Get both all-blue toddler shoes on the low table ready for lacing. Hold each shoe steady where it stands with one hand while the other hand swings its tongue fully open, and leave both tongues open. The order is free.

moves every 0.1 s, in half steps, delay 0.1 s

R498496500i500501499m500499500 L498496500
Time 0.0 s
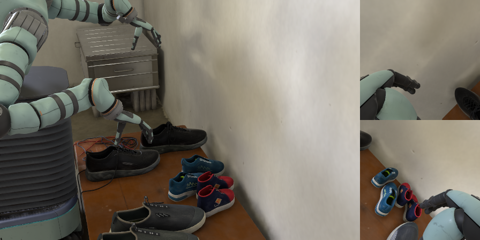C526 R463651532500600500596500528081t513490603i518589604m503590605e389603472 L468610643500600500404500472081t513510603i518411604m503410605e421591703

Ri501511495m500486500
Ri502511495m500480501
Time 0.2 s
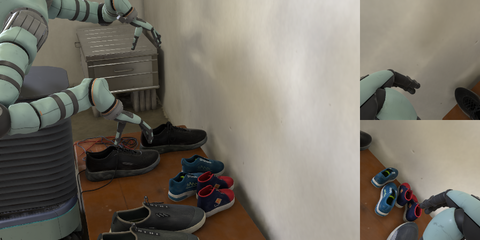C526 R463651532500600500596500528081t513490603i518592603m503586605e389603472 L468610643500600500404500472081t513510603i518411604m503410605e421591703

Ri502512494m499485502
Ri502509494m500481497
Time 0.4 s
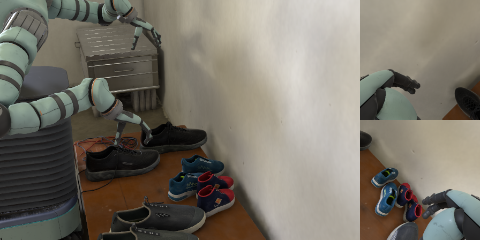C526 R463651532500600500596500528081t513490603i519600599m503573606e389603472 L468610643500600500404500472081t513510603i518411604m503410605e421591703

Ri501508495m500481496
Ri501507495m501482495
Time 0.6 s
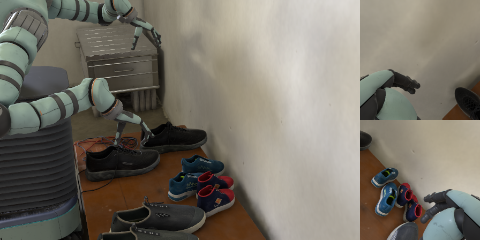C526 R463651532500600500596500528080t513490603i520604597m503560604e389603472 L468610643500600500404500472081t513510603i518411604m503410605e421591703

Ri501507494m501483492
Ri501507494m501484491
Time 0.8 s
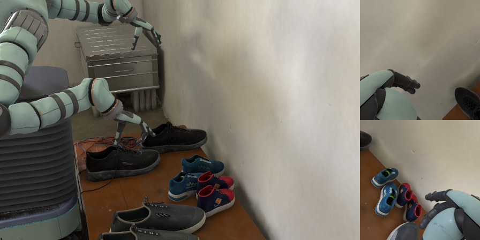C526 R463651532500600500596500528077t513489603i521608594m504550600e389603472 L468610643500600500404500472081t513510603i518411604m503410605e421591703

Ri501507494m500485490
Ri501507494m500487488
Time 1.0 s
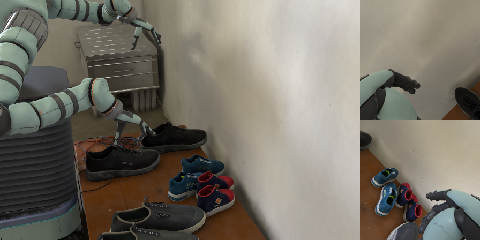C526 R463651532500600500596500528074t513489603i521611591m504540594e389603472 L468610643500600500404500472081t513510603i518411604m503410605e421591703

Ri501505495m500488488
Rm500490487
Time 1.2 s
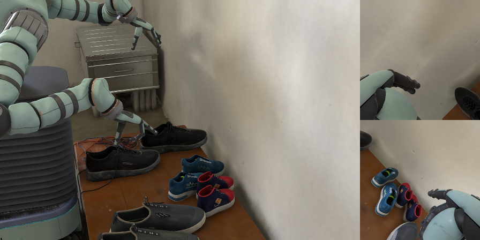C526 R463651532500600500596500528072t513489603i522615588m504532586e389603472 L468610643500600500404500472081t513510603i518411604m503410605e421591703

Ri500501498m501491486
Ri500502497m500494488
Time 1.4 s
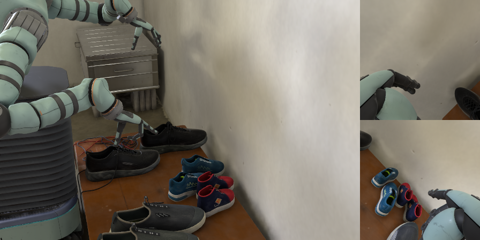C526 R463651532500600500596500528068t513489603i522614589m504526578e389603472 L468610643500600500404500472081t513510603i518411604m503410605e421591703

Rm500498491
R498494500m500501493
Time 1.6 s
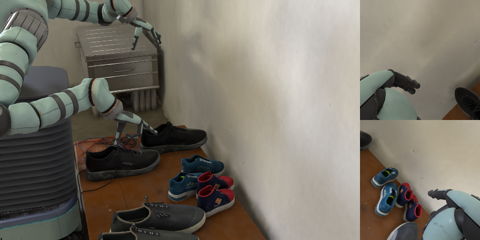C526 R463651532500600500596500528067t513489603i522614589m504523571e389603472 L468610643500600500404500472081t513510603i518411604m503410605e421591703

Rm500502494
Rm500502495
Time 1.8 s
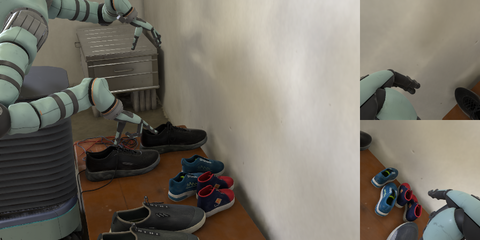C526 R463651532500600500596500528068t513489603i522614589m504525566e389603472 L468610643500600500404500472081t513510603i518411604m503410605e421591703

Rm500502495
Rm500503495
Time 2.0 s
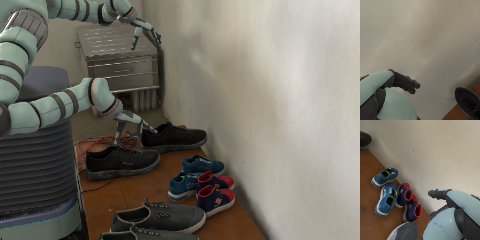C526 R463651532500600500596500528068t513489603i522614589m504526563e389603472 L468610643500600500404500472081t513510603i518411604m503410605e421591703

Rm500503495 Lm500489498
Rm500503496 Lm500481494
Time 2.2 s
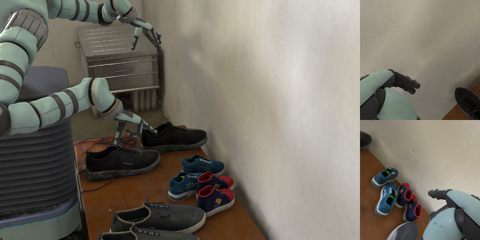C526 R463651532500600500596500528069t513489603i522614588m504528560e389603472 L468610643500600500404500472081t513510603i518411604m503408605e421591703

Rm500504496 Lm500480492
Rm500504496 Lm500484492
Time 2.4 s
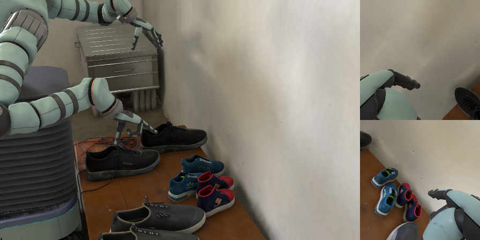C526 R463651532500600500596500528070t513489603i522614588m504530557e389603472 L468610643500600500404500472081t513510603i518411604m503393600e421591703

Rm500504496 Lm500489494
Rm500502498 Lm500492496
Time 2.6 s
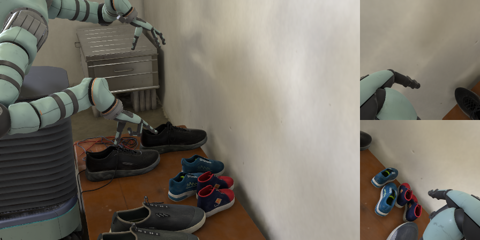C526 R463651532500600500596500528072t513489603i522614588m504533555e389603472 L468610643500600500404500472081t513511603i518411604m503385596e421591703

Lm500494497
Lm500495497
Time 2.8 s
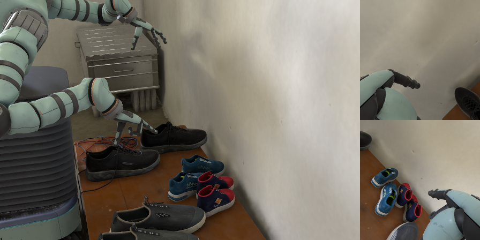C526 R463651532500600500596500528072t513489603i522614588m504534554e389603472 L468610643500600500404500472081t513511603i518411604m503380593e421591703

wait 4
L496496502
L494494502
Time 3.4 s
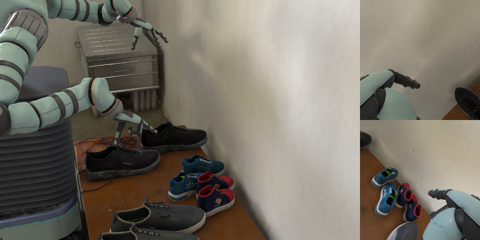C526 R463651532500600500596500528072t513489603i522614588m504534554e389603472 L468610643500600500404500472081t513511603i518411604m503378592e421591703

R496496502
hold
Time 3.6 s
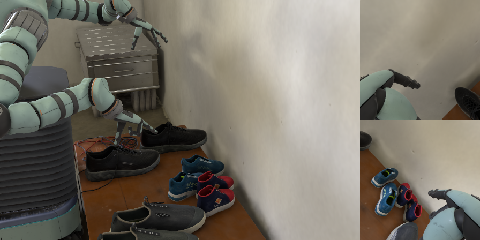C526 R463651532500600500596500528072t513489603i522614588m504534554e389603472 L468610643500600500404500472081t513511603i518411604m503378592e421590703

R498496500
hold
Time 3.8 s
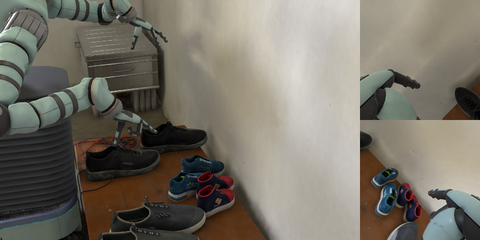C526 R463651532500600500596500528072t513489603i522614588m504534554e389603472 L468610643500600500404500472081t513511603i518411604m503378592e421590703

R502500504 L500506494500502500500
R510506514498498504500 L502522486500504500500
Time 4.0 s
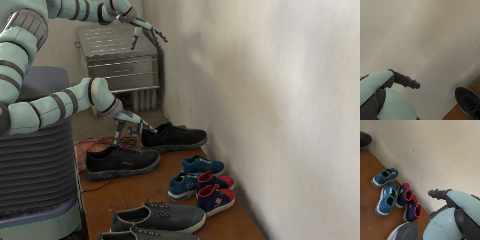C526 R463651533500600500596500528072t513489603i522615588m504534554e389603472 L468610643500600500404500473081t513511603i518411604m503378592e421591702

R521518527498496508500 L505550474500510500500
R533528541496496512500 L511580458500516500500
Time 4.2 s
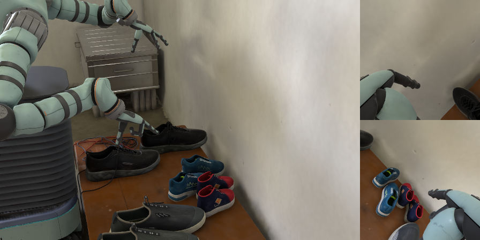C526 R465653535497600499596504529072t513489603i522615588m504534554e395605473 L469616640499600500403500476081t513511603i518411604m503378592e420597700

R540534551496494514500 L512598448500520498500
R542536555496492514500 L512602446500520498500
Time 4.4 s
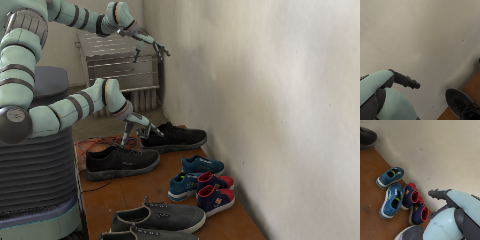C526 R470658541491600497595509531072t513489603i522615588m504534554e405609476 L470627634499600500401499483081t513511603i518411604m503378592e418606695

R542536555496494514500 L512602444498520498500
R542536555496494514500 L514602443498522498500
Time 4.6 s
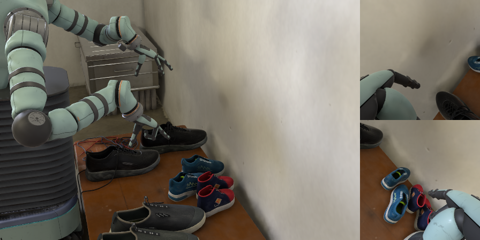C526 R476663548484599495593517534072t513489603i522615588m504534554e414614481 L472641626499600500400499492081t513511603i518411604m503378592e416613691

R542536555496494514500 L514602441500522498500
R544536553496494514500 L514602441500522498500e501522464
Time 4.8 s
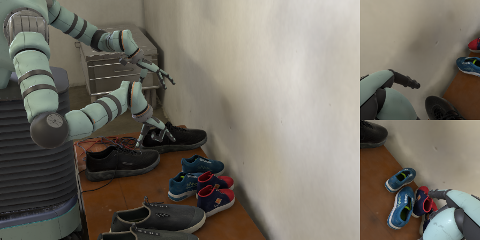C526 R479667552480598493591521535072t513489603i522615588m504534554e421618487 L474650622499600501400499499081t513511603i518411604m503378592e415617686

R544536553498492514500 L514600441498522498500e505516462
R542536555498492514500 L514598439498520498500e508516454
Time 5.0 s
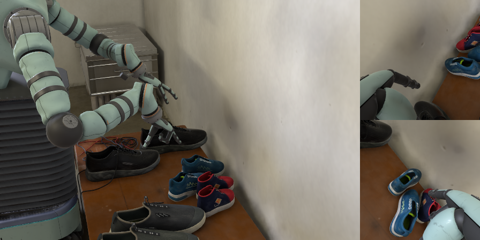C526 R484671558474596491589527538072t513489603i522615588m504534554e428621494 L476661615500600501400499507081t513511603i518411604m503378592e416619682

R542536555496494514500 L516598437498520498500
R542536555496494514500 L518596435498522500500
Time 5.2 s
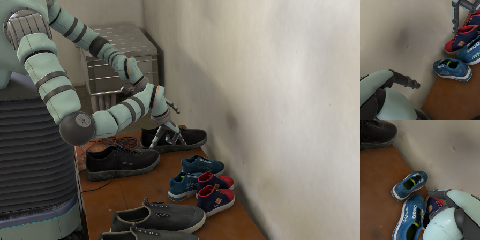C526 R489676564469594489586533539072t513489603i522615588m504534554e434623502 L477673608500600501401500514081t513511603i518411604m503378592e417621676

R540534553496494512500 L518588435498520498500
R538530549496494512500 L516580435498518498500
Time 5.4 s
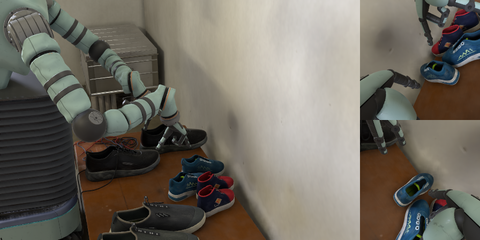C526 R493680570464592487583538541072t513489603i522615588m504534554e440624511 L479683601500600501402499522081t513511603i518411604m503378592e418622668

R529522539498496510500 L514560445498514498500
R519514525498498506500 L511534462498510498500
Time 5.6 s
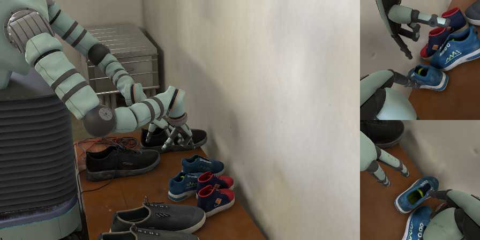C526 R497683574460590485580543542072t513489603i522615588m504534554e444625518 L481691594500600500404500527081t513511603i518411604m503378592e419623660

R510504514 L505514478
R502498506 L502502492500502500500
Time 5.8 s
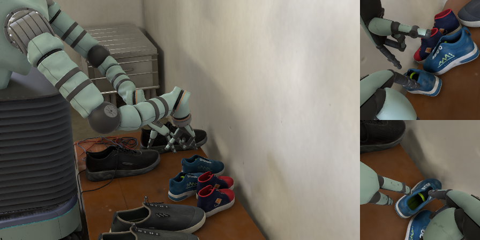C526 R498684576459590485579544542072t513489603i522615588m504534554e445625521 L482693591500600500405500530081t513511603i518411604m503378592e419622656

hold
hold
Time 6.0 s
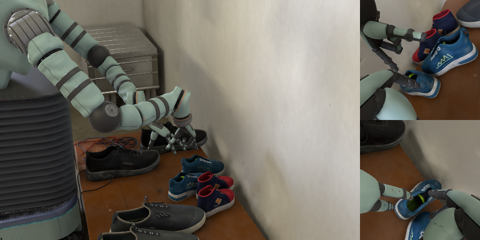C526 R498684576459590485580544542072t513489603i522615588m504534554e445625521 L482693591500600500405500530081t513511603i518411604m503378592e419622655

L498496500
R500498500 L498502500e504494496
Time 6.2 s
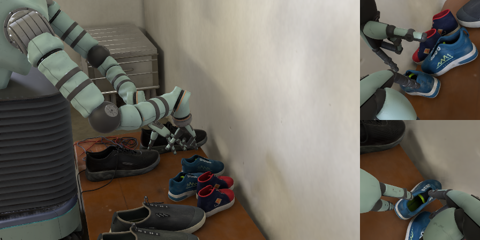C526 R498684576459590485580543542072t513489603i522615588m504534554e445625521 L482693591500600500405500530081t513511603i518411604m503378592e419622655

R500500500 L498514500498500498500
R498504500 L500520500
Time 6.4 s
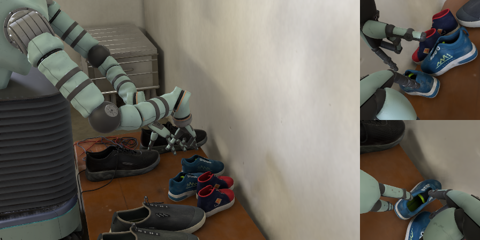C526 R498685576459590485580543542072t513489603i522615588m504534554e445625521 L482695591500600500405500530081t513511603i518411604m503378592e419622655

R498508500 L500520500
R498508500 L500518500
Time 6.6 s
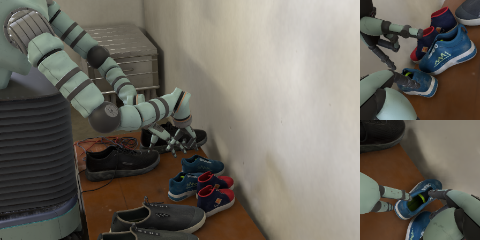C526 R498686576459590485580543542072t513489603i522615588m504534554e445625521 L482698591500600499405500530081t513511603i518411604m503378592e419622653

R498508502 L500516502
R498506502 L500514500
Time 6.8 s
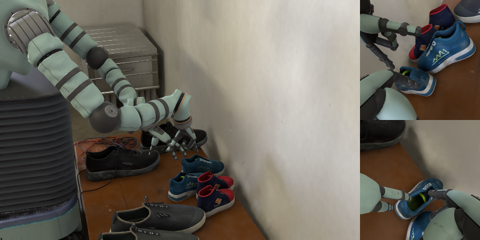C526 R498687576459590485580543542072t513489603i522615588m504534554e445625522 L483700591500600499405501530081t513511603i518411604m503378592e419623651

R498502500 L500510500
R498500500
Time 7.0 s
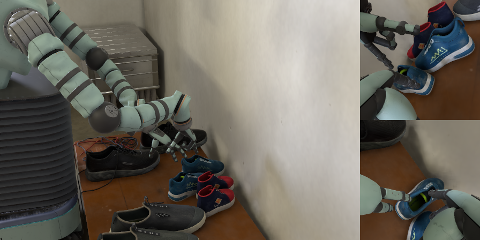C526 R498688576459590485580543542072t513489603i522615588m504534554e445626522 L483701591500600499405501530081t513511603i518411604m503377591e418623649

L498498502m501501501
L498498502
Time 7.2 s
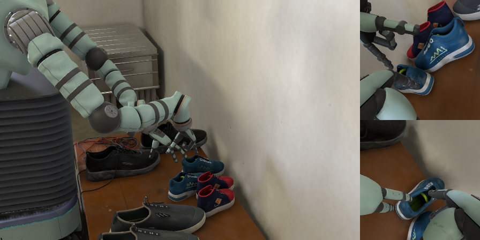C526 R498688576459590485580543542072t513489603i522615588m504534554e445626522 L483702591501600499405501530081t513511603i518411604m503377591e418623649

Lm501502502
Lm501503503
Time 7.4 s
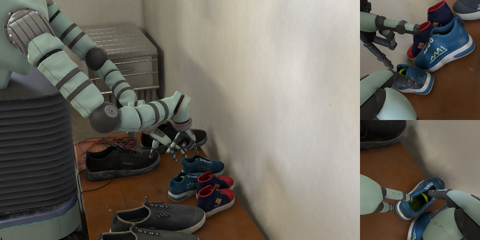C526 R498688576459590485580543542072t513489603i522615588m504534554e445626522 L483702591501600499405501530081t513511603i518411604m504377591e418623649

Lm500504504
Lm500505504
R498506500 Lm499505504
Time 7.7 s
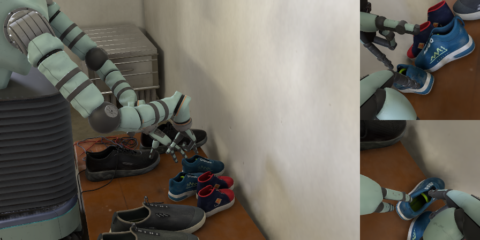C526 R498688576459590485580543542072t513489603i522615588m504534554e445626522 L483702591501600499405501530081t513511603i518411604m504378592e418623649

R500518498500498500500
R500524498 Lm499504502
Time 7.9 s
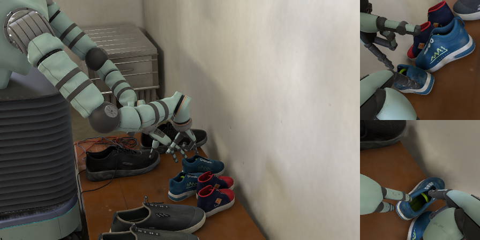C526 R498690576459590485580543542072t513489603i522615588m504534554e445626523 L483702591501600499405501530081t513511603i518411604m504378593e418623649

R498526502 Lm499503502
R496524502
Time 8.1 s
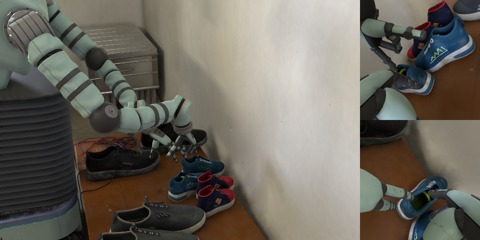C526 R498693576459590485579544543072t513489603i522615588m504534554e444627524 L483702591501600499405501530081t513511603i518411604m503379592e418623649

R496518500 Lm500502501
R496516500 Lm501501501
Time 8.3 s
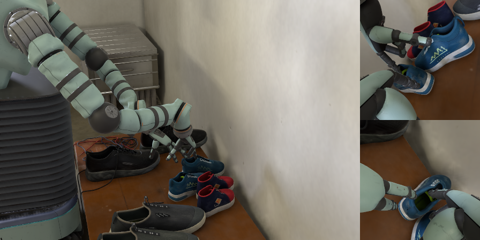C526 R498696576459590485579544543072t513489603i522615588m504534554e444627525 L483702591501600499405501530081t513511603i518411604m503379592e418623649

R496514500 Lm501500501
R498510500 Lm502501502
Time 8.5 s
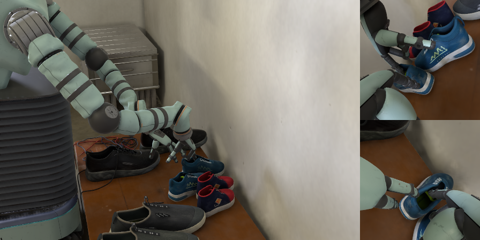C526 R498698576459590485579544543072t513489603i522615588m504534554e444628526 L483702591501600499405501530081t513511603i518411604m503378592e418623649

R498506500 Lm502501502
Ri500506493
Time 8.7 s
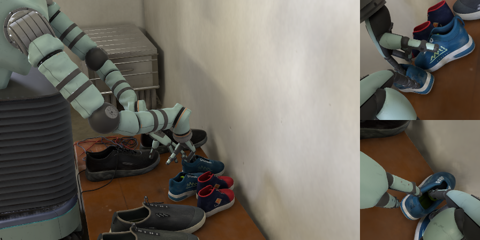C526 R498700576459590485579543543072t513489603i522615588m504534554e444628526 L483702591501600499405501530081t513511603i518411604m504378592e418623649

R498500500
Ri500506493 Lm500502501
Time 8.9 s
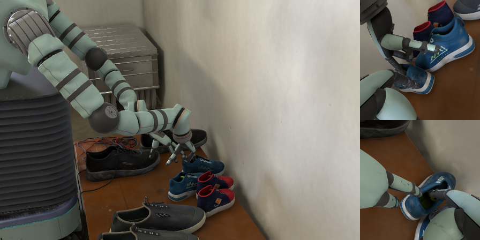C526 R498700576460590485580543543073t513489603i522616587m504534554e443628526 L483702591501600499405501530081t513511603i518411604m504377592e418623649

Ri500506493
R498496500i501506493 Lm500501499
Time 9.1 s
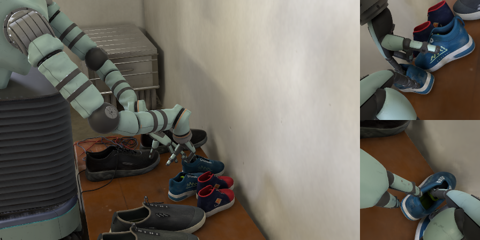C526 R498700576459590485579543543074t513489603i522619584m504534554e443628526 L483702591501600499405501530081t513511603i518411604m504378592e418623649

R496488500i501505493 Lm500501500
R492478498500500500500i500498502 Lm500502500
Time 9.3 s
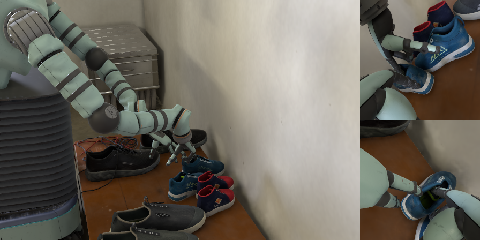C526 R498700576459590485579543543076t513489603i522622579m504534554e443628526 L483702591501600499405501530081t513511603i518411604m504378591e418623649

R492464496i500495506 L496490500m500502501
R494452496 L496480500m500502502
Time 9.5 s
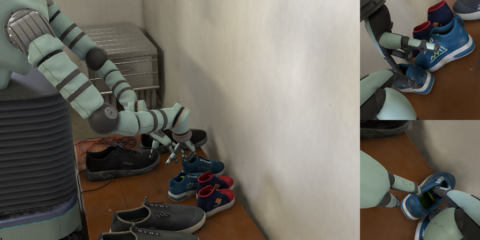C526 R497698575459590485579543543075t513489603i522620582m504534554e443628524 L483702591501600499405501530081t513511603i518411604m504378591e418623650

R496446498 L498466502m500500501
R496446498i499500500 L498452500500502500500m500499500
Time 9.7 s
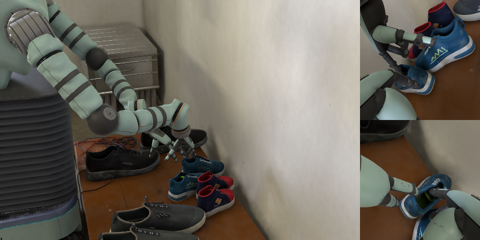C526 R497692575459590485580543543073t513489603i522617586m504534554e443627521 L483699591501600499405501530081t513511603i518411604m504379592e419623652

R493448478496494504500 L490450486498510498500
R486450452492486506500 L479454467498522496500m500499500e515486516
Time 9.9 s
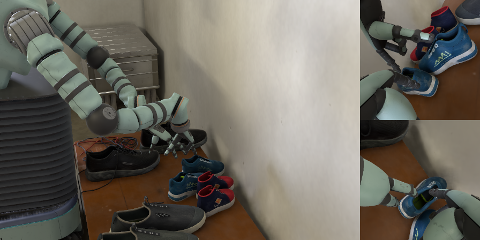C526 R496687574459590484579543543073t513489603i521616587m504534554e444625518 L483694591501600499405501532081t513511603i518411604m504379592e420622655

R480462429490482508500 L472472445498530494500e514486492
R475476413490480508500i501500500 L472494431496534494500
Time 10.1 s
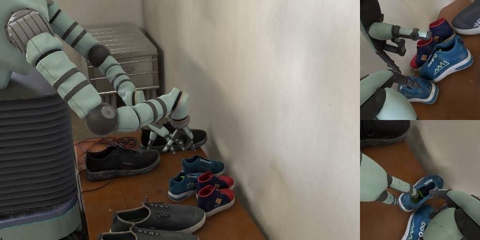C526 R495682568458588479575547546073t513489603i521616587m504534554e443622512 L480690586503600498409503541081t513511603i518411604m504378592e421620655

R475488409488480508500 L471510427496532494500
R477496415488482508500 L476518433496530494500
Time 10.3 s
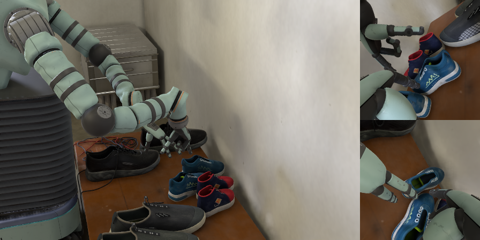C526 R491680555458586471569552551073t513489603i522616587m504534554e441620505 L477691576505600496416506554081t513511603i518411604m504378592e421620650

R482502437492488508500 L482520453498522496500
R489506462496492504500 L489514474498514496500
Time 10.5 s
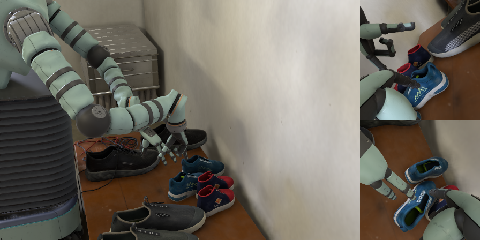C526 R490680549457584466565554552073t513489603i522616587m504534554e440618501 L475693571506600495421508561081t513511603i518411604m504378592e420620644

R493504482496496502500 L494506490
L496500498498502500500
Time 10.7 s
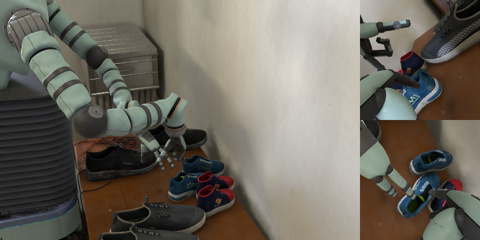C526 R489681545457583464564556553073t513489603i522616587m504534554e439618500 L474695568507600494424509564081t513511603i518411604m504378592e420620643

hold
hold
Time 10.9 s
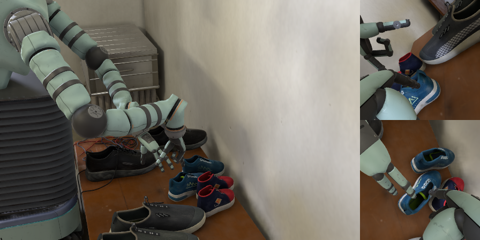C526 R489681545457582464563557553073t513489603i522616587m504534554e439618500 L474695568507600494424509564081t513511603i518411604m504378592e420620643

R498498502 L498508502
R498502502 L498522500502502500500
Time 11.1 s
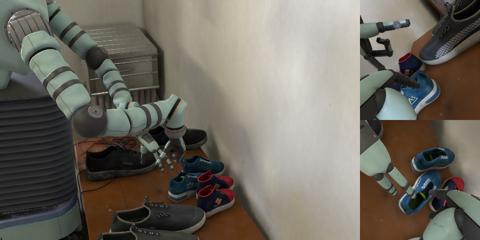C526 R489681545457582464563557553073t513489603i522616587m504534554e439618500 L474696568507600494424509564081t513511603i518411604m504378592e420620642

R500508500 L498526498
R500512500 L500522500
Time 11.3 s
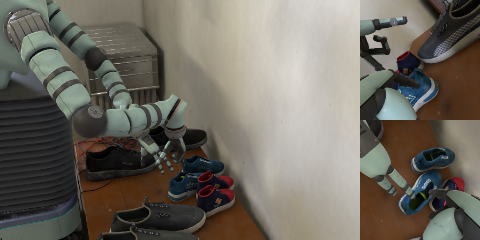C526 R489682545456582464563557553073t513489603i522616587m504534554e439618501 L474699568507600494424509565081t513511603i518411604m504378592e418620638

R498510502 L500518500
R498508502 L500512500
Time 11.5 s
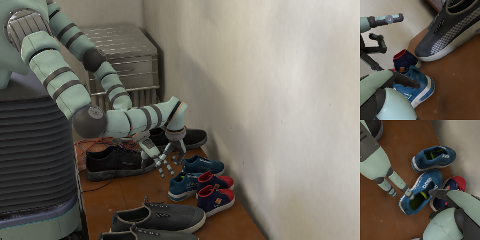C526 R489684545456582464563557553073t513489603i522616587m504534554e439619502 L475702568506600494424509565081t513511603i518411604m504378592e417620635

R498506500 L498508500
R498502500 L498504500
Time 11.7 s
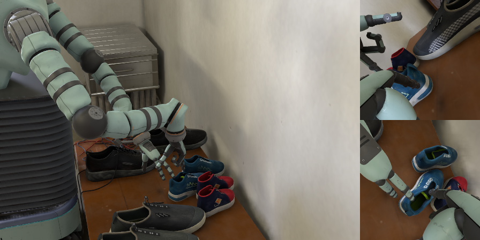C526 R489685545456582464563557553073t513489603i522616587m504534554e439619502 L475704567507600494424509565081t513511603i518411604m504377591e416620631

Lm500502501
Lm499504503
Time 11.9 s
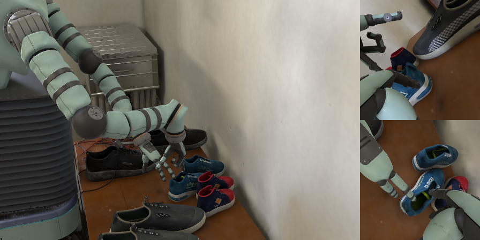C526 R489686545457582464563557553073t513489603i522616587m504534554e439620502 L476704567507600494424510565081t513511603i518411604m504376590e416619630

L494498504m499505504
Lm499507506
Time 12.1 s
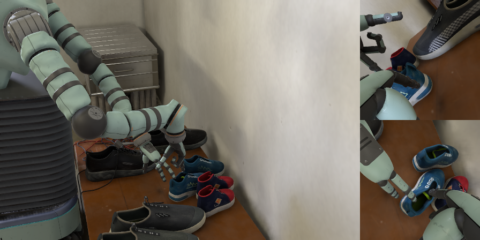C526 R489686545456582464563557553073t513489603i522616587m504534554e439620502 L476704567508600494424510565081t513511603i518411604m504377590e415619629

Lm498508507
R500500500 Lm498509508
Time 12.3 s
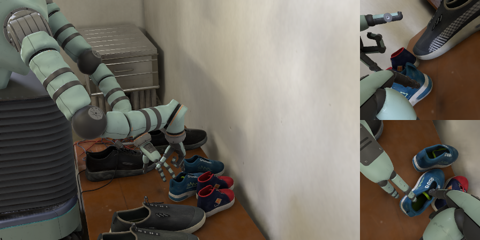C526 R489686545457582464563557553073t513489603i522616587m504534554e439620502 L476704567508599493425510565081t513511603i518411604m504377591e415619629

R500510500 Lm498509508
R502522500 Lm498509508
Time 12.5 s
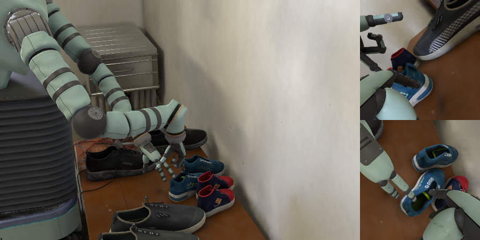C526 R489686545457582464563557553073t513489603i522616587m504534554e439620503 L476704567508599493425511565081t513511603i518411604m503378592e415619629

R500526498 Lm499509508
R500526500 Lm499509507
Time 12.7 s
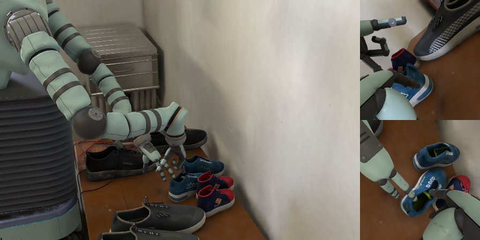C526 R489690545456582464563557553073t513489603i522616587m504534554e438621504 L476704567509599493425511565081t513511603i518411604m503378592e415619629

R498522500 Lm500509506
R498520500 Lm500506504
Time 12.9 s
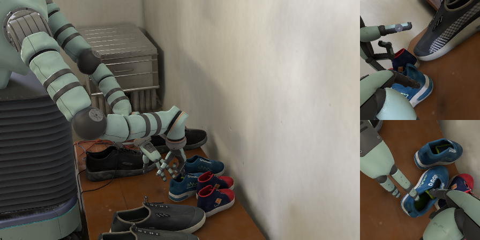C526 R489693545456582464563557553073t513489603i522616587m504534554e438622505 L476704567509599493425511565081t513511603i518411604m503378593e415619629

R498516500 Lm500505503
R500512500 Lm500506503
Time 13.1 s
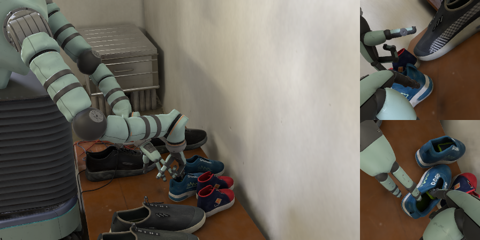C526 R489695545456582464563557553073t513489603i522616587m504534554e438623506 L476704567509599493425511565081t513511603i518411604m504378592e415619629

R500510500
R498506500i500501499 Lm499506505
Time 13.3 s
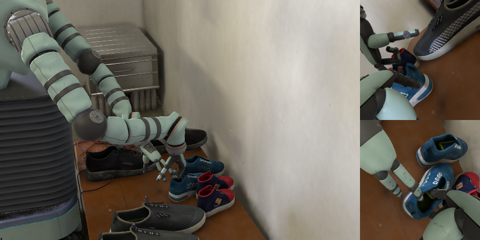C526 R489697545456582464563557553073t513489603i522616587m504534554e438624507 L476704567508599493425511565081t513511603i518411604m504378591e415619629

Ri499505494 Lm499506507
R498502500i499506493
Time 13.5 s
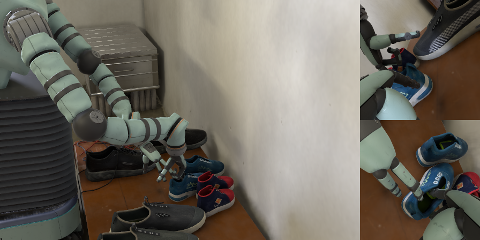C526 R489697545457583464564556553073t513489603i522616586m504534554e437624506 L476704567508599493425510565081t513511603i518411604m503377591e415619629

Ri499506493 Lm499507507
Ri499506493 Lm499508508
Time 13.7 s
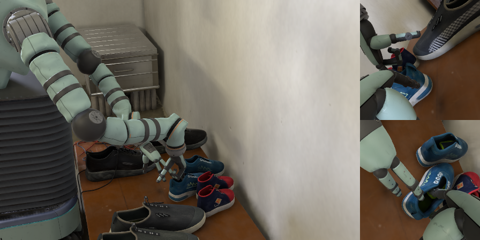C526 R489697545457583464564556553074t513489603i522617585m504534554e437624507 L476704567508599493425510565081t513511603i518411604m503377592e415619629

R498498500i499505493 Lm499509508
R496488496i500504494
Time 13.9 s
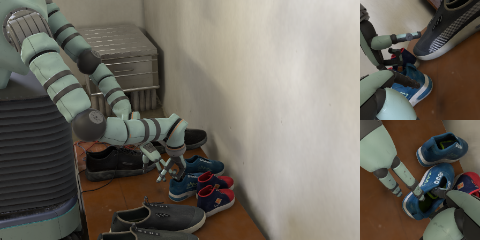C526 R489697545457583464564556553076t513489603i521621581m504534554e437624507 L476704567508599493425511565081t513511603i518411604m503377592e415619629

R492476494 Lm500501500
R492462494 L490492506m500496495
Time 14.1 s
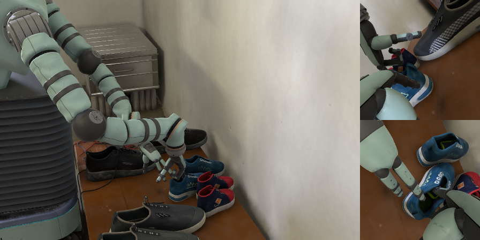C526 R488696544457583464563556553076t513489603i521622580m504534554e437623505 L476704567509599493425511565081t513511603i518411604m503377593e415619629

R494452496e499490484 L490480506m499494492
R496446498i500502497e502488486 L492462504m499495493e524494545
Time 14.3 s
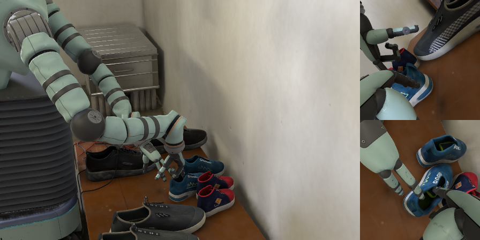C526 R488692543457583464563556553076t513489603i521622579m504534554e437622502 L476704567508599494425510565081t513511603i518411604m504375590e417620633

R498444498 L492448504m500502501e528488549
R496444494 L486440514m501505505
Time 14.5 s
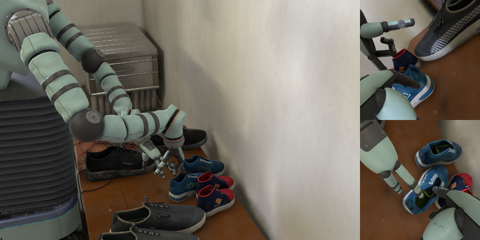C526 R488686543457583464563556553076t513489603i521623579m504534554e437619500 L475699567507600494424509565081t513511603i518411604m503372585e420619639

R492444486 L479436527m501505506
R485444474 L471438541
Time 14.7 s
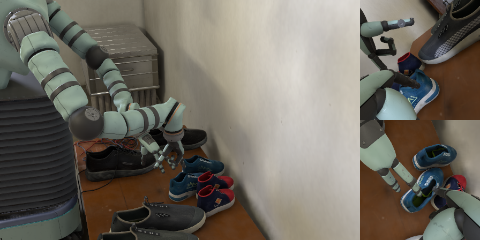C526 R487680542457583464563556553076t513489603i521623579m504534554e437617497 L474693569507600495424509565081t513511603i518411604m504376589e422619648

R483444465 L466442553
R481446459 L464446559
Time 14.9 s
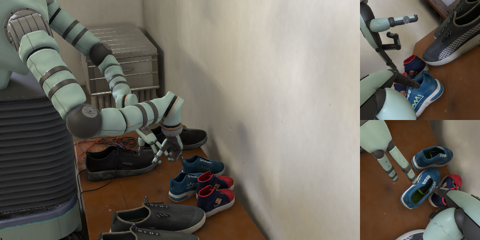C526 R486675539457583464564556553076t513489603i521623579m504534554e436612492 L471686574507600495424509565081t513511603i518411604m504377591e422619659

R479450457 L462452563e497490584
R479454459 L462460561e495488576
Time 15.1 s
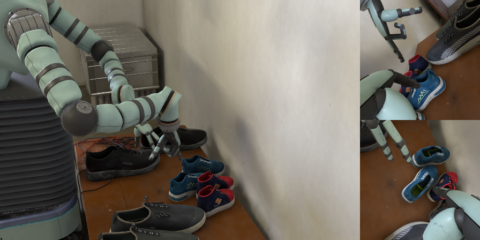C526 R483669534457583464564556553076t513489603i521623579m504534554e434608487 L467681581507600494424509565081t513511603i518411604m504377592e422618668

R481460463 L466466555e490488564
R487472470 L475476541e492490544
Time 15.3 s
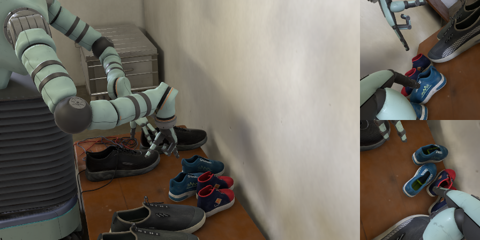C526 R481664530457583464564556553076t513489603i521623579m504534554e431603483 L463676587507600494424509565081t513511603i518411604m504378592e420617676

R491482482 L485486525
R494490492 L492494512
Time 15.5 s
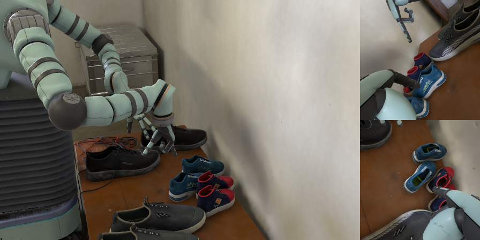C526 R480662527457583464563556553076t513489603i521623579m504534554e430601481 L461674591507600494424509565081t513511603i518411604m504378592e420616679

hold
hold
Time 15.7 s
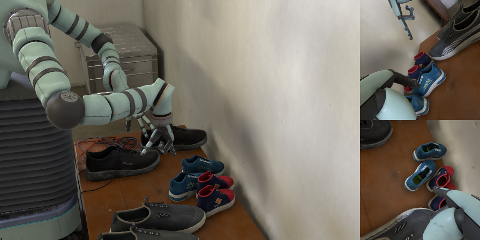C526 R480661526457583464563556553076t513489603i521623579m504534554e430601481 L460674592507600494424509565081t513511603i518411604m504378592e419616680

hold
hold
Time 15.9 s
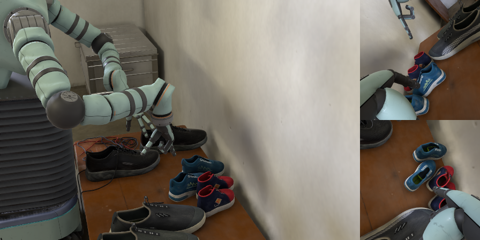C526 R480662526457582464563557553076t513489603i521623579m504534554e430601481 L460674592507600494424509565081t513511603i518411604m504378592e420616680

hold
hold
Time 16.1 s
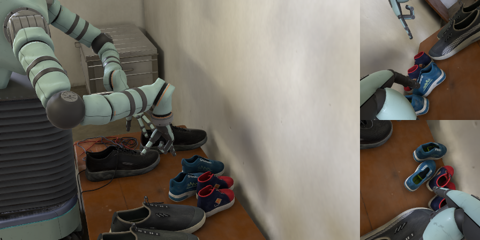C526 R480662526457582464563557553076t513489603i521623579m504534554e430601481 L460674592507600494424509565081t513511603i518411604m504378592e420616680

hold
hold
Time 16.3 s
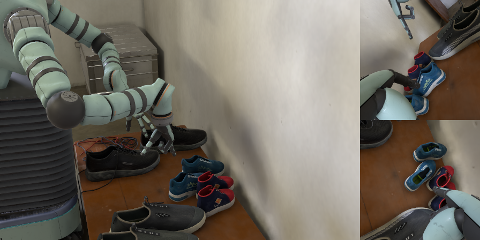C526 R480662526457582464563557553076t513489603i521623579m504534554e430601481 L460674592507600494424509565081t513511603i518411604m504378592e420616680

hold
hold
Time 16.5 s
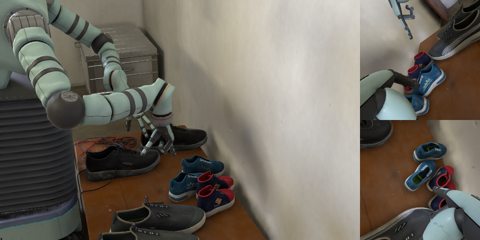C526 R480662526457582464563557553076t513489603i521623579m504534554e430601481 L460674592507600494424509565081t513511603i518411604m504378592e420616680

done
